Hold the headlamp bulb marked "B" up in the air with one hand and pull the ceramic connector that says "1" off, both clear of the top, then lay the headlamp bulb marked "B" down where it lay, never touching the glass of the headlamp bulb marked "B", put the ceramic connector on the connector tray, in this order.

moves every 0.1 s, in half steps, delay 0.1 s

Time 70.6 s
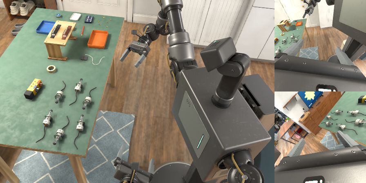C549 R495726494445540427433532567110e540637527 L509714360518534592591530471110e536722257

hold
B500500496
B500500487
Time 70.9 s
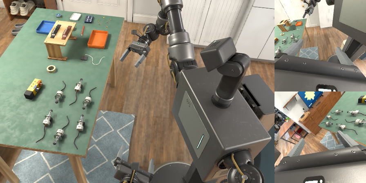C549 R495726494445540427433532567110e540637527 L509714360518534592591530471110e536722257

B500500474
R502500502 B500500461
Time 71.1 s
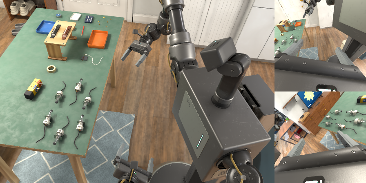C549 R498726496444540428435532569110e542637528 L508714361520534592590530469110e534722258

R503500504 B500500449
R503500504 L501500504 B500500439
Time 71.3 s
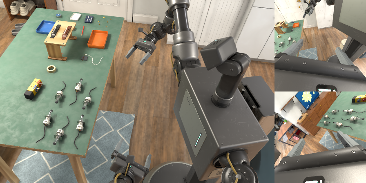C549 R504726502439540431439532573110e549637530 L506714367526534591588530464110e527722261

B500500431
B500500426
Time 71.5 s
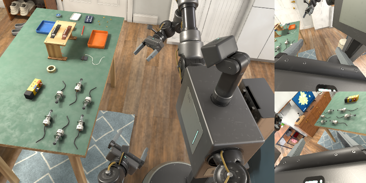C549 R515726510433540437446532578110e561637534 L504714375534534588584530455110e516722267

R502500500 B500500423
B500500422
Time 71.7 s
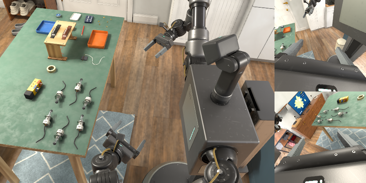C549 R529726518427540445455532584110e577637536 L503714385544534583579530446110e503722277

B500500423
B500500426
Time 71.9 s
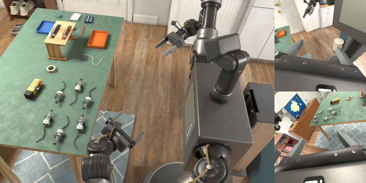C549 R544726524421540454465532588110e593637537 L502714396553534578572530438110e490722288

B500500434
B500500442
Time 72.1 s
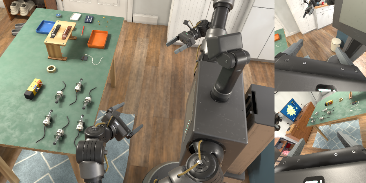C549 R558726529416540463475532591110e609637536 L503714405561534572565530430110e479722300

B500500452
B500500462
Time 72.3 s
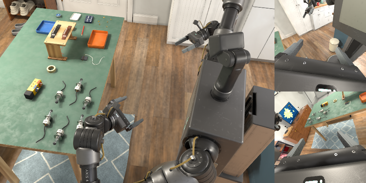C549 R571726532413540471484532593110e626637533 L505714414568534565558530424110e468722314

R498500498 B500500476
B500500490
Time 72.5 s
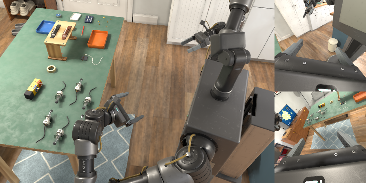C549 R576726532412540474487532594110e630637532 L506714417570534563555530422110e466722318

R496498499 L497500496 B506500498
R496498499 B516500501
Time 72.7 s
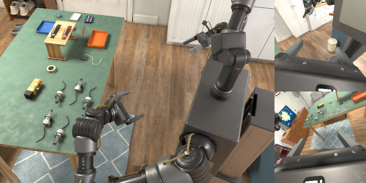C549 R577726532412540475488532594110e633637532 L506714418571534562554530422110e465722320

B529500501
B541500501
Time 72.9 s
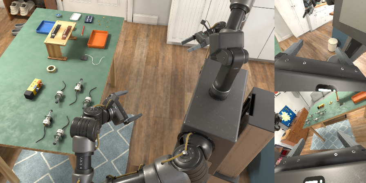C549 R574725533412540475488532594110e630637533 L503713419570534562554531422110e462722321

B552500501
B558500501
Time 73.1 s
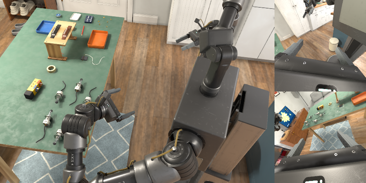C549 R564726537412540475488532594110e622637536 L493713422570534562555531422110e455722324

B563500501
B565500501
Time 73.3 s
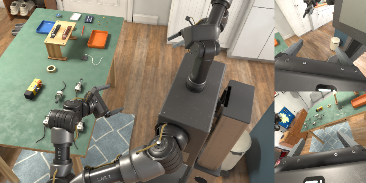C549 R552726542412540475488532594110e610637540 L481714427570534563555530422110e443722328

B565500501
B563500501
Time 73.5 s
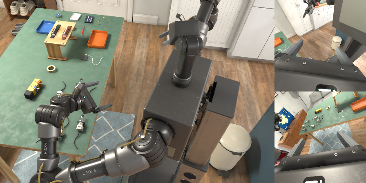C549 R539726547412540475488532594110e598637545 L468714432570534563555530422110e431722333

B557500501
B548500501
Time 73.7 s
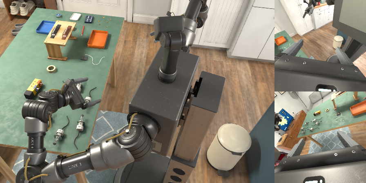C549 R526726552412540475487532594110e585637550 L456714437570534563555530422110e418722338

B538500501
B526500500
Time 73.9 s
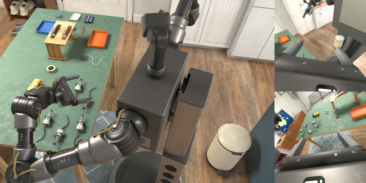C549 R517726556412540474487532594110e575637554 L446714441570534563555530422110e409722341

B513500500
hold
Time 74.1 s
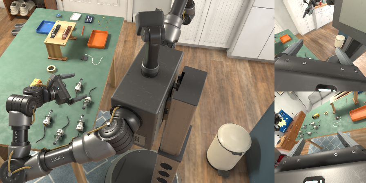C549 R512726558412540474487532594110e569637557 L442714442570534563555530422110e403722344

hold
hold
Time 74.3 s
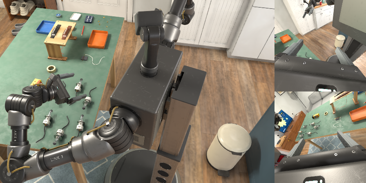C549 R512726558412540474487532594110e568637557 L442714442570534563555530422110e402722344

hold
hold
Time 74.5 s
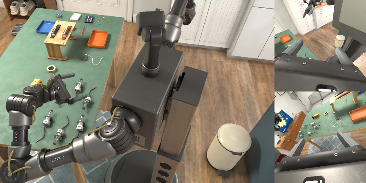C549 R513726557412540474487532594110e568637557 L443713442570534563555531422110e402722344

R469510481508488497460 L496524511492488499460
R441518459515476493460 L495546521482476501460
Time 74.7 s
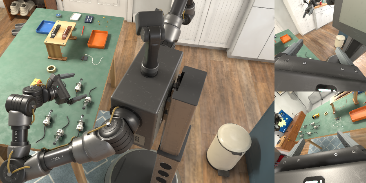C549 R511726557413541473485530594110e567636557 L442715443569535564557529423110e402722344

R420524446519468491460 L492562528476470502460
R414524445520466489460 L488564528476468502460
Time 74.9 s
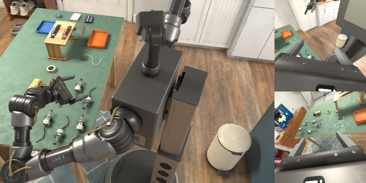C549 R506728553416544468479526594096e564636558 L442719445564539567562525426099e402723344

R416524447520466489469e416482506 L488564528476468502500
R421522448521466491500e410484505 L492562528476468502500
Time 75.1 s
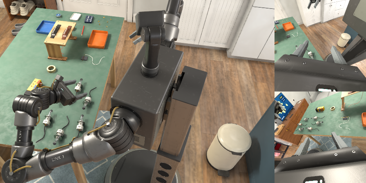C549 R495731546423551461466520592060e553633559 L440727448554546570572518433066e403725346

R423524448521466491500e413488502 L492560526476470502500
R421524448521466491500e438494502 L492560526476468502500
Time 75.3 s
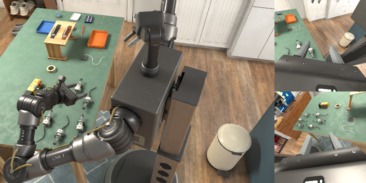C549 R488734541430556456456515589058e544632560 L440733451547552571578513439066e403726348

R419524448520468489500e464502504 L490562526476468502500
R421524448521468491500e475510510 L492562526476468502500e493498534
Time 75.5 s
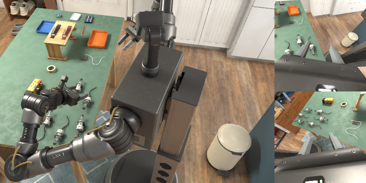C549 R481736537435560453449512585058e541632560 L439737453541557572583510445066e403726349

R421524450521468491500e468520513 L492562526476468502500e489486534
R421522452521468491500e454524516 L492560526476468502500e488484540
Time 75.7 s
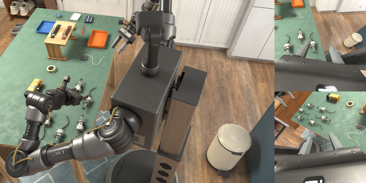C549 R474738532442565451440508580058e539633561 L438744455533563571588506453066e402727353

R420522454520466489500e437524514 L490562524476468502500e489482546
R420522454521466491500e422524509 L492562524476470502500e488478551
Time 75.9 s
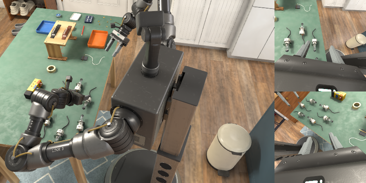C549 R466740528450570449432505573058e535635563 L438750458525568569593503462066e401725357

R419522452521468491500e409524503 L492566524478472502500e488472551
R424520454519470493500e406522495 L496570525480476501500e494486552
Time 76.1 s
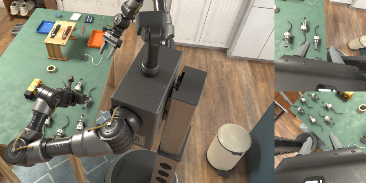C549 R458743523459575449424503565058e527638564 L437756460519574565596501472066e400723361

R448512470513480494500e436514494 L499580531486482502500e509520545
R477504485e471506497 L503584534492490501500
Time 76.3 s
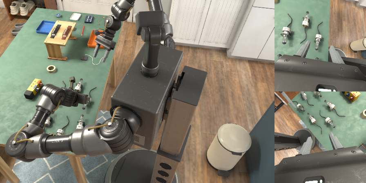C549 R451745519466580450418501558058e518640564 L436763463513578562598500479066e400721366

Re498502500 L504560524
L504526510
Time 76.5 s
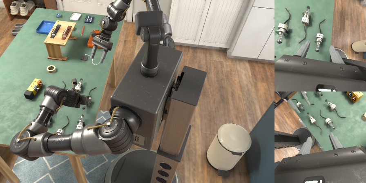C549 R450745518468581450417501556058e514641563 L437772467511579560598499482066e402728371

hold
hold
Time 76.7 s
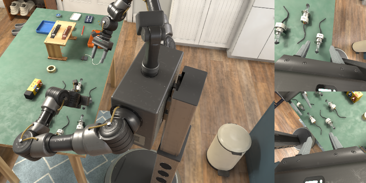C549 R450745518467580450417501556058e514641563 L437773467511579560598500482066e403728371

hold
hold
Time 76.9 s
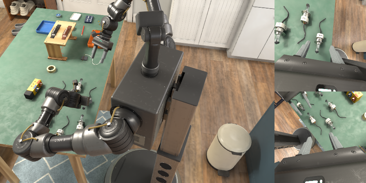C549 R450745518467581450417501556058e514641563 L437773467511579560598500482066e403728371

L500526514500502500500
L500550526
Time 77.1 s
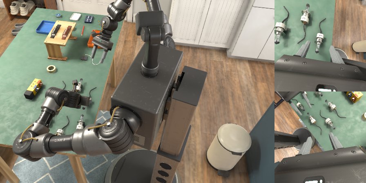C549 R450745518467580450417501556058e514641563 L437773467511579560598500482066e403728371

L501564532500504500500
L499558531
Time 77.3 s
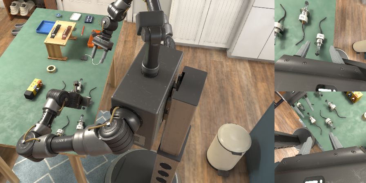C549 R450745518467580450417501556058e514641563 L437779470512579560598500481066e404732372

L502548526
L504536522
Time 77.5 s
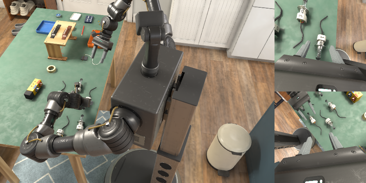C549 R450745518467580450417501556058e514641563 L437784473513579560598500480066e406736374

L502520514
hold
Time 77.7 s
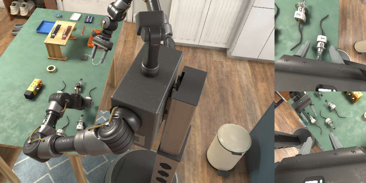C549 R450745518467580450417501556058e514641563 L437787475512579560598500480066e408738375

hold
L500500500500500500460
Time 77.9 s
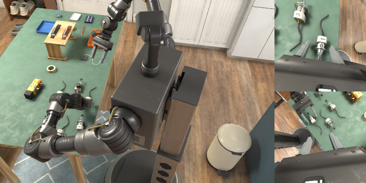C549 R450745518467580450417501556058e514641563 L437788475512579560598500480066e409739375

L500500500500500500460
L500500500500502500460
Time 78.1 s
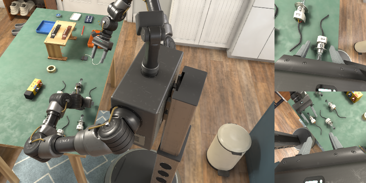C549 R450745518467580450417501556058e514641563 L437788475512579560598500480058e409739376

L500498498500500500460
L500498498500500500460
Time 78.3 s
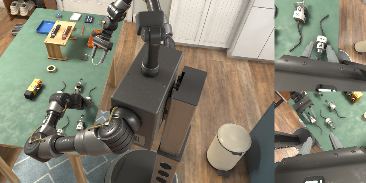C549 R450745518467580450417501556058e514641563 L437788475513579560598500479042e409739376

L500498500500500500490
L500500500500500500490
L500500500500500500490
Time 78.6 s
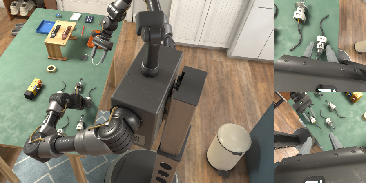C549 R450745518467580450417501556058e514641563 L437788475513579560598500479041e408739375

hold
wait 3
L501468504
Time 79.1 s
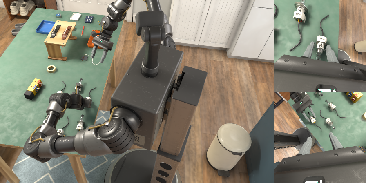C549 R450745518467580450417501556058e514641563 L437788475513579560598500479041e408739375

L502438510502504500500
L507420529502510500500
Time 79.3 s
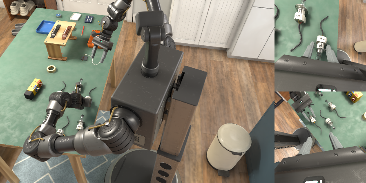C549 R450745518467580450417501556058e514641563 L437784476513579560598500480041e408738376

L510428549502518498500
L512432571504524497500
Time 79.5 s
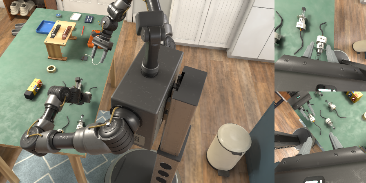C549 R450745518467580450417501556058e514641563 L438777479515578560597500475041e406733379

L513436581506528497500
L514436587506530497500
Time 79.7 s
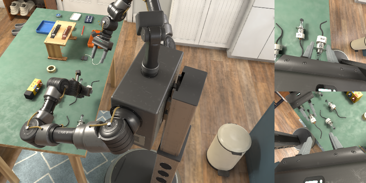C549 R450745518467580450417501556058e514641563 L439771486521578559594499467041e405728386

L514436587506530497500
L514434589508530497500
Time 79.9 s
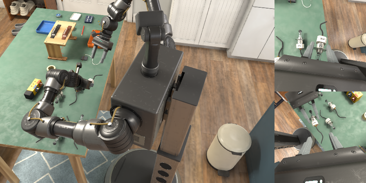C549 R450745518467581450417501556058e514641563 L441763497530576558589499455041e406720398

L515440581508526497500
L511458555506518499500
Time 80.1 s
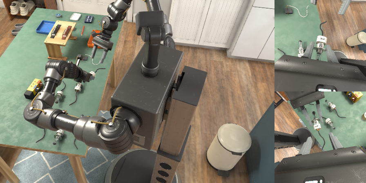C549 R450745518467581450417501556058e514641563 L442758503535575557586499449041e407717402

hold
hold
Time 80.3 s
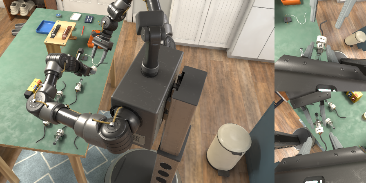C549 R450745518467580450417501556058e514641563 L443755508538574555583499444041e409713409

L497500496
hold
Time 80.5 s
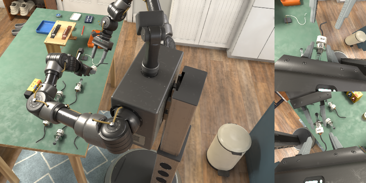C549 R450745518467580450417501556058e514641563 L443755508538574556583499444041e409712409

hold
hold
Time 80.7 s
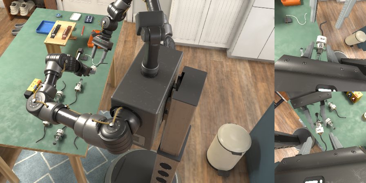C549 R450745518467580450417501556058e514641563 L443755508538574556583499444041e409712409

R494520487e485520507
R486538474e472540515
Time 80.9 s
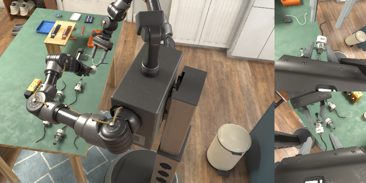C549 R450745518467580450417501556058e514641563 L443755508538574556583499444041e409712409

R481546471e467552520
R482540475e473550519
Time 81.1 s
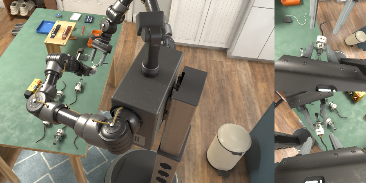C549 R448750515467581450417501556058e512645564 L443755507538574556583500444041e409713409

R487532480e473534508
R491526483
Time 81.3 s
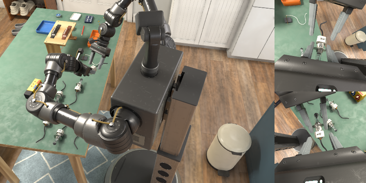C549 R446753513468581450417501556058e509650566 L443755508538574556583499444041e409712409

R494514489
hold
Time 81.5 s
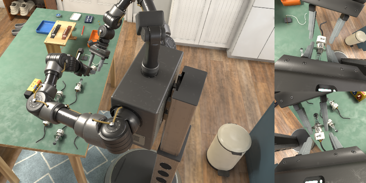C549 R445756512467581450417501556058e506652566 L443755508538574556583499444041e409712409

R500500498
R502500500500500502460
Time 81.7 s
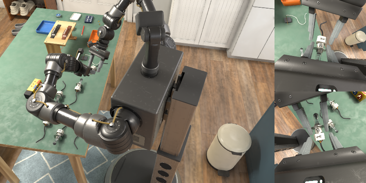C549 R445756511467581450417501556058e505653566 L443755508538574556583499444041e409712409

R502500500500500502460
R500500500500500500460
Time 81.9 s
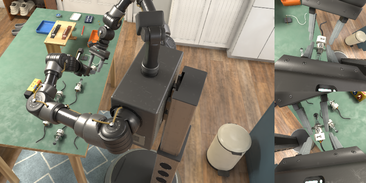C549 R445756511467580451417501556052e505653566 L443755508538574556583499444041e409712409

R500500500500500500460
R498500500500500500468
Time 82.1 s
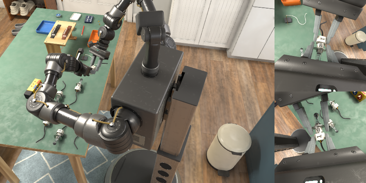C549 R445756511467580450417501556032e505653566 L443755508538574556583500444041e409712409

hold
hold
hold
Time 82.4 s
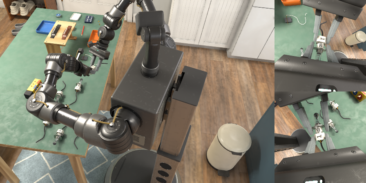C549 R445756511467580450417501556032e505653567 L443755508538574556583500444041e409712409

R503500506
R508500511500498500500
R510500515500490500500
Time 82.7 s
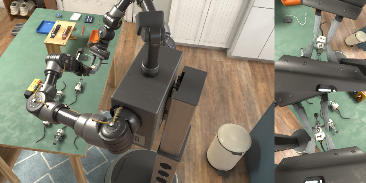C549 R445756511467580450417501556032e505653567 L443755508538574556583500444041e409712409

R512502512502484500500
R506502513502506498500
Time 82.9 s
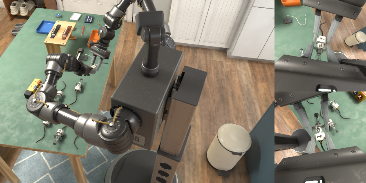C549 R446756512468580449416501554032e506653567 L443755508538573557583500445041e409713409

R502502512501526496500
R504502512502510498500
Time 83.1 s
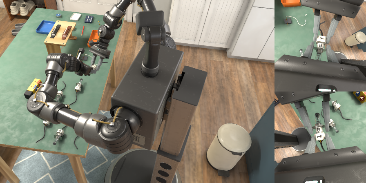C549 R446756512469580448415501553032e506653567 L444755509538573557583500444041e409713410

R510500509502482502500
R506502511502494500500
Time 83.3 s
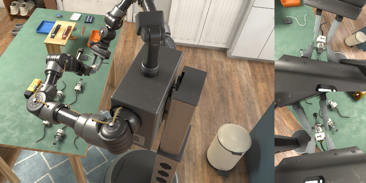C549 R446756513466580450419501558032e507653568 L443755509538573557583500444041e409713410

R502502512502520498500
R504502512502508498500
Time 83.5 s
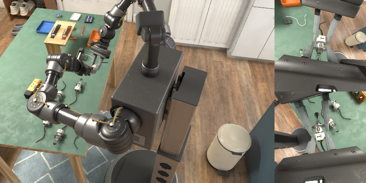C549 R447756513468580448415500553032e507653568 L444755509538573557583500444041e409713410

R510500509502482500500
R506502511502494500500
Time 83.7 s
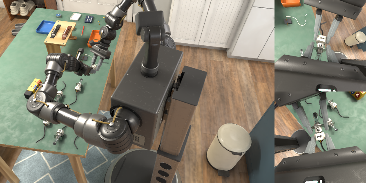C549 R446756513465580450419501558032e508654568 L443755509538573557583500444041e409713410

R502502512502520498500
R504502512502508498500
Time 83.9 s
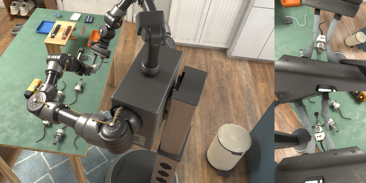C549 R447756513468579448415501553031e508654568 L444755509538573557583500444041e409713410

R510500509504482499500
R506500511502494500500
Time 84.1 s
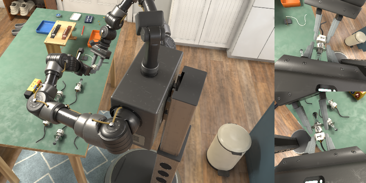C549 R447756513465579450419501558032e509654568 L443755509539573557583500444041e409713410

R502502512501520496500
R506502511502508498500
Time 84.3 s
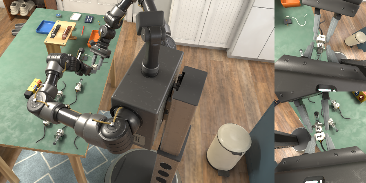C549 R447756513468580448415500553031e508654568 L444755509538573557583500444041e409713410

R510500509504482499500
R506500509502494500500
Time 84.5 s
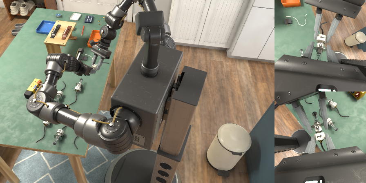C549 R447756514466580450419501558031e509654568 L443755509539573557583500444041e409713409

R499500508500522498500
R501500504500520498500
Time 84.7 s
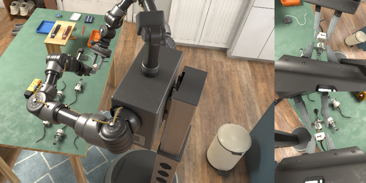C549 R448756515469580449415501553031e508653568 L443755508538574556583500444041e409713409

R505500503500496500500
R504500501500486502500
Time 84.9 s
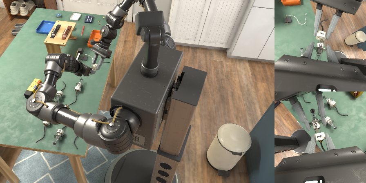C549 R447756515465580452421501561031e510654569 L443755508538574556583499444041e409712409

hold
hold
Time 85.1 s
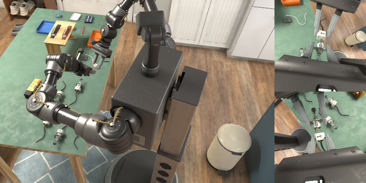C549 R448756515467580450418501557031e510654569 L443755508538574556583500444041e409712409

hold
hold
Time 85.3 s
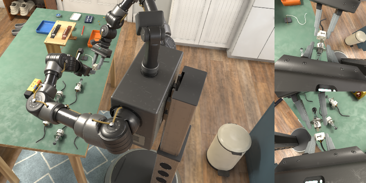C549 R448757515467580450417501556031e510654569 L443755508538574556583499444041e409712409

R516502522 L494498491
R529504544500502500500 L489500480498500500500
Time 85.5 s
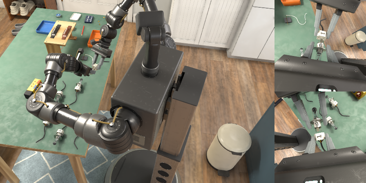C549 R448757515467580450417501556031e510654569 L443755508538574556583499444041e409712409

R535508563498516502500 L487508470494494503500
R530510572497530507500 L493518467491490506500
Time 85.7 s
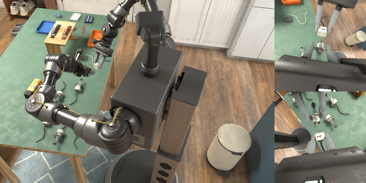C549 R450757519467580450417501556031e514654570 L442755506538574556583499444041e408712408

R526512575497538509500 L496526462489486506500
R525512577498540511500 L496528462489486506500
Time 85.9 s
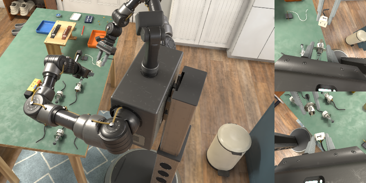C549 R453758526461579452423500563031e523657573 L441756503535576555585499447041e407713406

R524512575496540511500 L496528462489486506500
R524510575495540509500 L494528461487486506500
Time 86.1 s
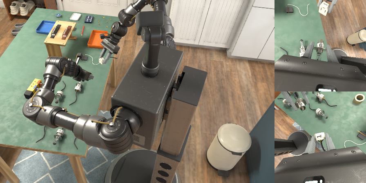C549 R456759534452577458432498573031e533661576 L440759499531579554587499451041e406714403

R527510577495542509500e602552504 L494528461487486506500
R527512577497542509500e595546497 L496528462487486506500e494494487
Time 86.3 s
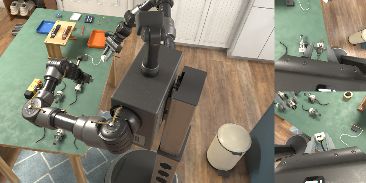C549 R458760541444574463442498582031e544667577 L440762495527581552589499455041e406715402

R526514575496540511500e576532494 L496528462489486506500e490484485
R526512575496540511500 L494526462489486506500e490482487
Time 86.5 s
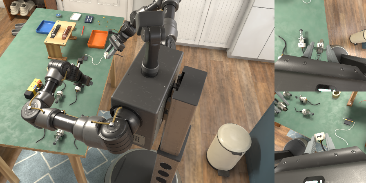C549 R461761549437572470455497589031e554672577 L439765492523584549592499460041e405715401

R525510579495542509500 L494526461489486506500e490480487
R525510579497542509500 L496528460487486506500e493480495
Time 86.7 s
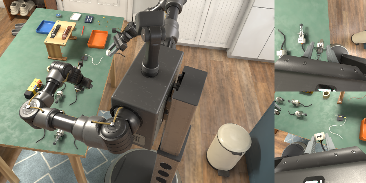C549 R464763557430569480470498595031e560672575 L439768487518587547594500465041e403712399

R520510576497540507500 L496528460487486508500e496484499
R516510574497540507500 L496528462487486508500e495490497
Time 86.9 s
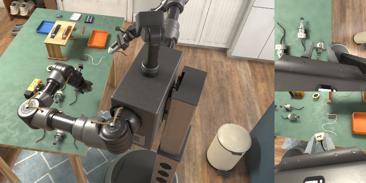C549 R466763563427567487480498598031e561671575 L438770484515588545595500469041e403711398

R508508572497540505500 L496526464489488506500e495486497
R501506569496542503500 L495528470490490504500e496482499
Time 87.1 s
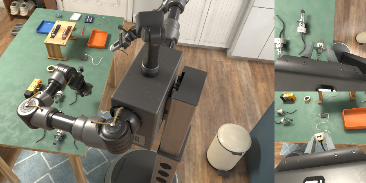C549 R468765572424565498497499600031e562672575 L438773480509591541597502474041e403709398

R494504564496542501500 L496530476492492503500e498490500
R488504563494540499500 L497532480494494503500e500504498
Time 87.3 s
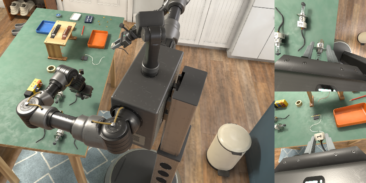C549 R468765577424565505507500600031e563673575 L437775478507592539597502477041e402708398

R481502560493540497500 L500534488496496503500
R475502559493540495500 L499534494
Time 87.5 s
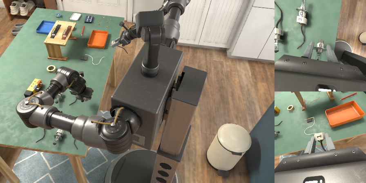C549 R467766583425565514521502598031e563675575 L437779476505593537598503479041e402708398

R470500553495540493500 L500532498500498500500
R466500554494542491500 L500528498
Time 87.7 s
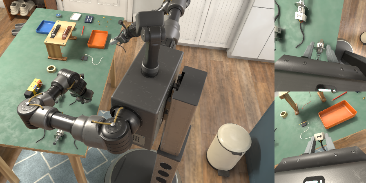C549 R465766589429566522534505594031e563679576 L437782475504593537598503480041e403710398

R471498555492542491500 L500526498
R473498557492542491500 L500522500
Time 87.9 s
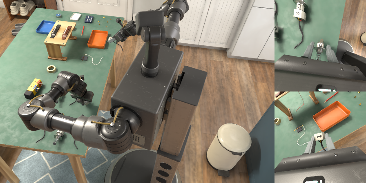C549 R462766594434569530546505589031e564689576 L437785475504593537598503480041e403713398

R468498554492540491500 L500518500
R465500544494538491500 L500514500
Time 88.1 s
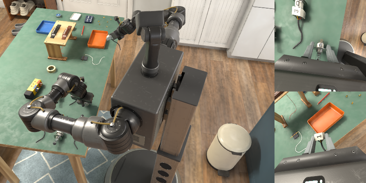C549 R460766600441571537559507581031e563707575 L437787475504593537598503480041e404714397

R474498527497526494500
hold
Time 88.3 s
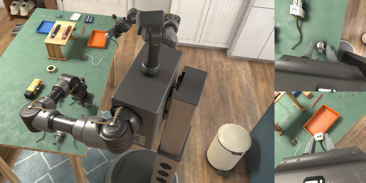C549 R456766606449574544571507571031e552719574 L437789475504593537598503480041e404716397

R500498502500502500500
hold
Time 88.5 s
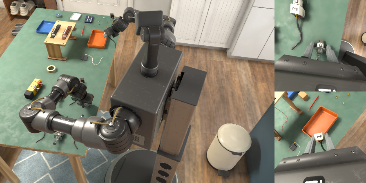C549 R455766607451575545573506569031e551719574 L437789475504593537598503480041e404716397

L502500500
hold
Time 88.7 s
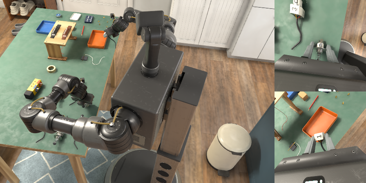C549 R455766607451575545572506569031e551719574 L437789475504593537598503480041e404716397

R498498498
R498498498
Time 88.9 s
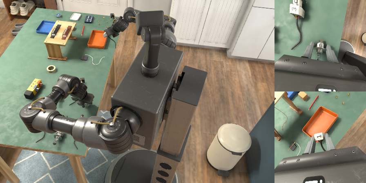C549 R455766607451575545572506569031e551719574 L437789475504593537598503480041e404716397

R498498498
hold
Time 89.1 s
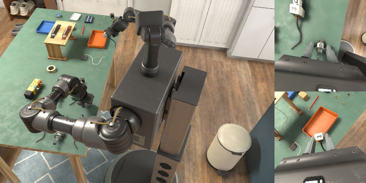C549 R455766606451575545572506569031e551720574 L437789475504593537598503480041e404716397

hold
hold
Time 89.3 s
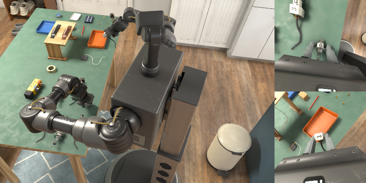C549 R455766607451575545572506569031e551720574 L437789475504593537598503480041e404716397

L500500498500500500519
hold
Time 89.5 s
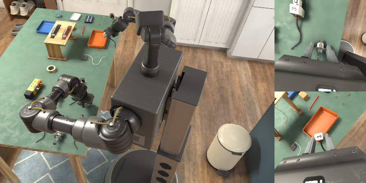C549 R455766607451575545572506569031e551720574 L437789475504593537598503480041e404716397

hold
L500500500
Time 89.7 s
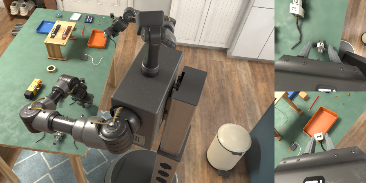C549 R455766606451575545572506569031e551720574 L437789475504593537598503480059e404716397

R494500511498508498500 L500488498
R482500529495522495500 L499468492
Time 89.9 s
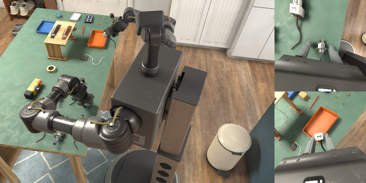C549 R455766607451575545572506569031e551720574 L437789475504593537598503480060e404716397

R473500543493536493500 L498446488
R467500548494540491500e394512499 L498434486
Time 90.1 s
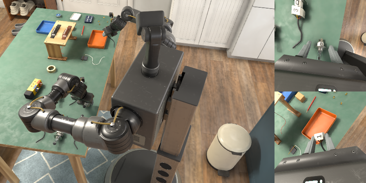C549 R453766610456576547578507562031e547721574 L437785474504593537598503480060e403714397

R467498548494542491500e395488501 L498426486e486432498
R470496550494542491500e397476501 L498418486e486410498
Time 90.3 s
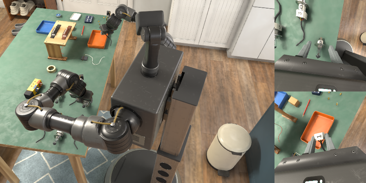C549 R449766616467579551588505548031e532722574 L437777472504593537598503480060e401706396

R470496550493542493500e395476493 L499412484e486408498
R470498550493540493500 L499410484e490414491
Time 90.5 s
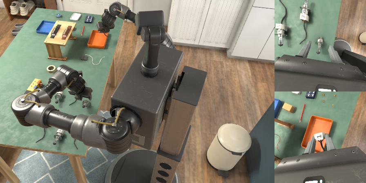C549 R447766620474581553592504539031e527721574 L436771471504593537598504480060e401701396

R468498550492542491500 L500426488
R469498548494542491500 L499460494e500456498
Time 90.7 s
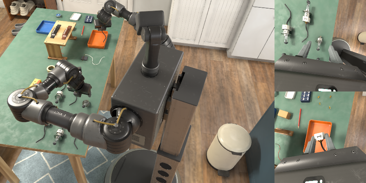C549 R444766625483583553597503526031e517719573 L436762470504593537598504480060e400693395

R475496534497532492500e415472477 Le500480500
R487498518499518496500
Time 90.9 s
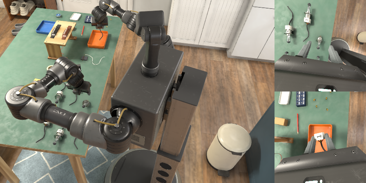C549 R441766629493585553599501512031e506716571 L436759469504593537598503480060e399688395

R499500506
hold
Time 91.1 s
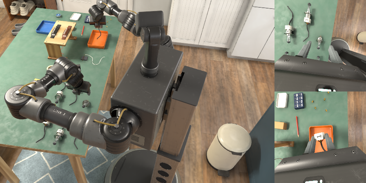C549 R439766630496585553600500508031e500714570 L436759470504593537598503480060e399687395

hold
hold
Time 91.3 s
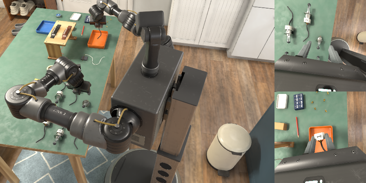C549 R440766631496585553600500508031e500714570 L437759470504593537598503480060e399687395

hold
L498500498
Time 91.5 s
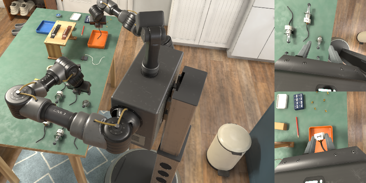C549 R440766631496585553600500508031e500714570 L436759470504593537598503480060e399687395

hold
L500500498
hold
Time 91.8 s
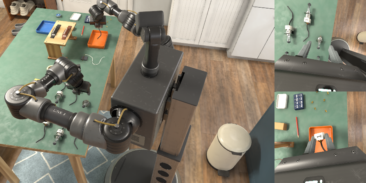C549 R440766631496585553600500508031e500714570 L436759469504593537598503480060e399687394

hold
R498540511
R495578519
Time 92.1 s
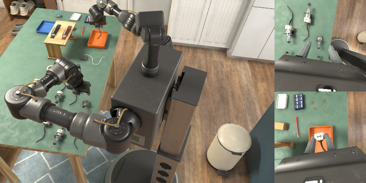C549 R440766631496585553600500508031e500715569 L436759469504593537598503480060e399687394

R495600521
R494588515
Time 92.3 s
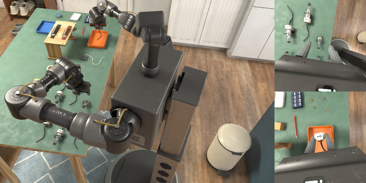C549 R439773632497585553600499507031e500716569 L436759469504593537598503480060e399687394

R497570507
R500550502
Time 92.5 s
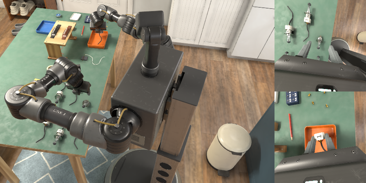C549 R439782634497585553600499507031e499719567 L436759469504593537598503480060e399687394

R502528500
hold
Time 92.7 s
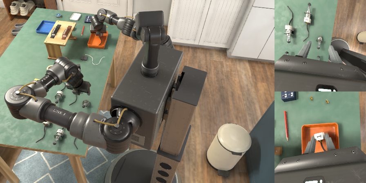C549 R439787634496585553600500507031e498721566 L436759469504593537598503480060e399687394

hold
hold
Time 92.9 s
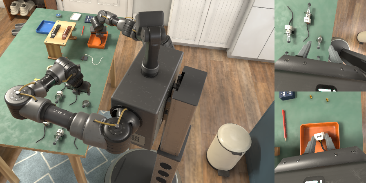C549 R439789634496585553600500508031e498722566 L436759469504593537598503480060e399687394

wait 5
R502498500500500500519
hold
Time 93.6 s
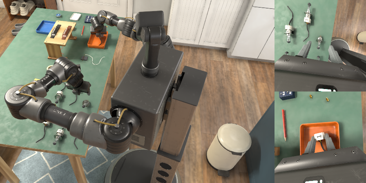C549 R439789634496585553600500508031e498722566 L436759469504593537598503480060e399687394

hold
R500500500
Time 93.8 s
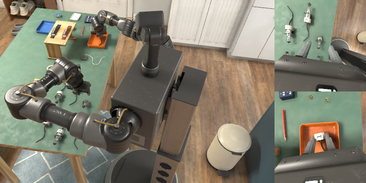C549 R439789634496585553600500508047e499722566 L436759469504593537598503480060e399687394

hold
hold
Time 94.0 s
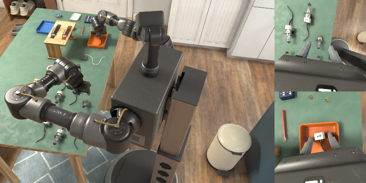C549 R439789635496585553600500508050e499722566 L436759469504593537598503480060e399687394

R499486496
R501464492
R502440488
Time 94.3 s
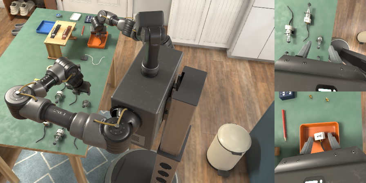C549 R439788634496585553600500508050e499722566 L436759469504593537598503480060e399687394

R503428483
R502418477
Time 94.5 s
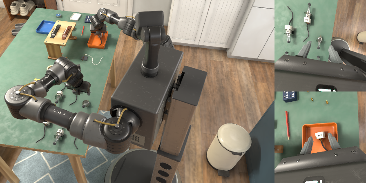C549 R439783633496585553600500508050e500720568 L436759469504593537598503480060e399687394

R500410474
R502420477
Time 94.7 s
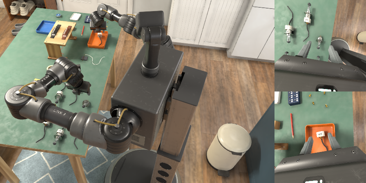C549 R439775631496585553600500508050e501718569 L436759469504593537598503480060e399687394

R501446484
R502468489
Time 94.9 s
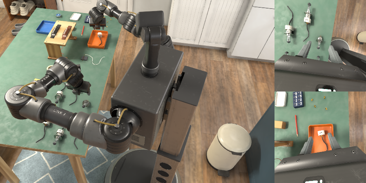C549 R439767629496585553600500508050e501716569 L436759469504593537598503480060e399687394

R501476492
R497476492500498500500e491498495
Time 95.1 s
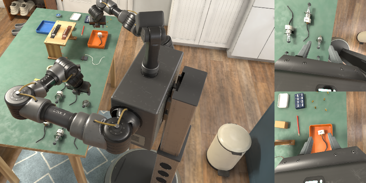C549 R439764627496585553600500508050e500714570 L436759469504593537598503480060e399687394

R490472489e483526484
R496476490e479552473
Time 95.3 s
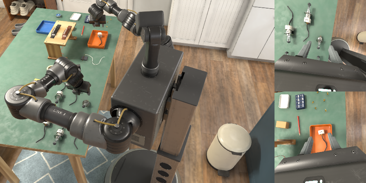C549 R439761627496585553600500508050e500714569 L436759469504593537598503480060e399687394

R503480491e476560467
R509484494e479552469
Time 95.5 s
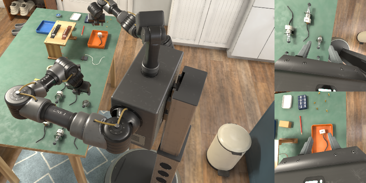C549 R438758626495585553600501509050e497718567 L436759469504593537598503480060e399687394

R508488497500502498500e482534475
Re492516489
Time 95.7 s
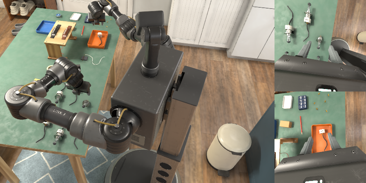C549 R439756625495585553600500509050e494725563 L436759469504593537598503480060e399687394

hold
hold
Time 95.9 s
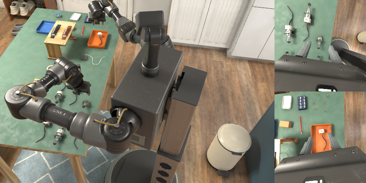C549 R440756625496585552600500508050e494725563 L436759469504593537598503480060e399687394

hold
hold
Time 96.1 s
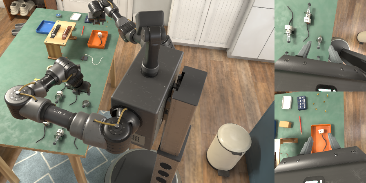C549 R440756625496585553600500508050e494725563 L436759469504593537598503480060e399687394

hold
hold
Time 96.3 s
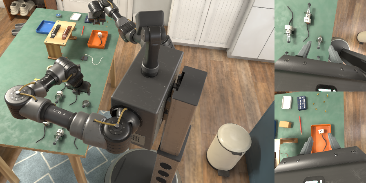C549 R440756625496585553600500508050e494725563 L436759469504593537598503480060e399687394

hold
hold
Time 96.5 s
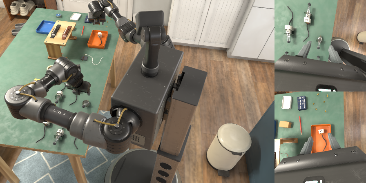C549 R440756625496585553600500508050e494725563 L436759469504593537598503480060e399687394

hold
hold
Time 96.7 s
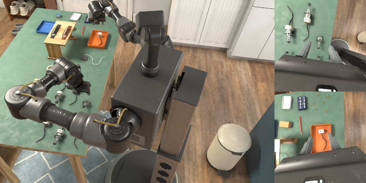C549 R440756625496585553600500508050e494725563 L436759469504593537598503480060e399687394

done
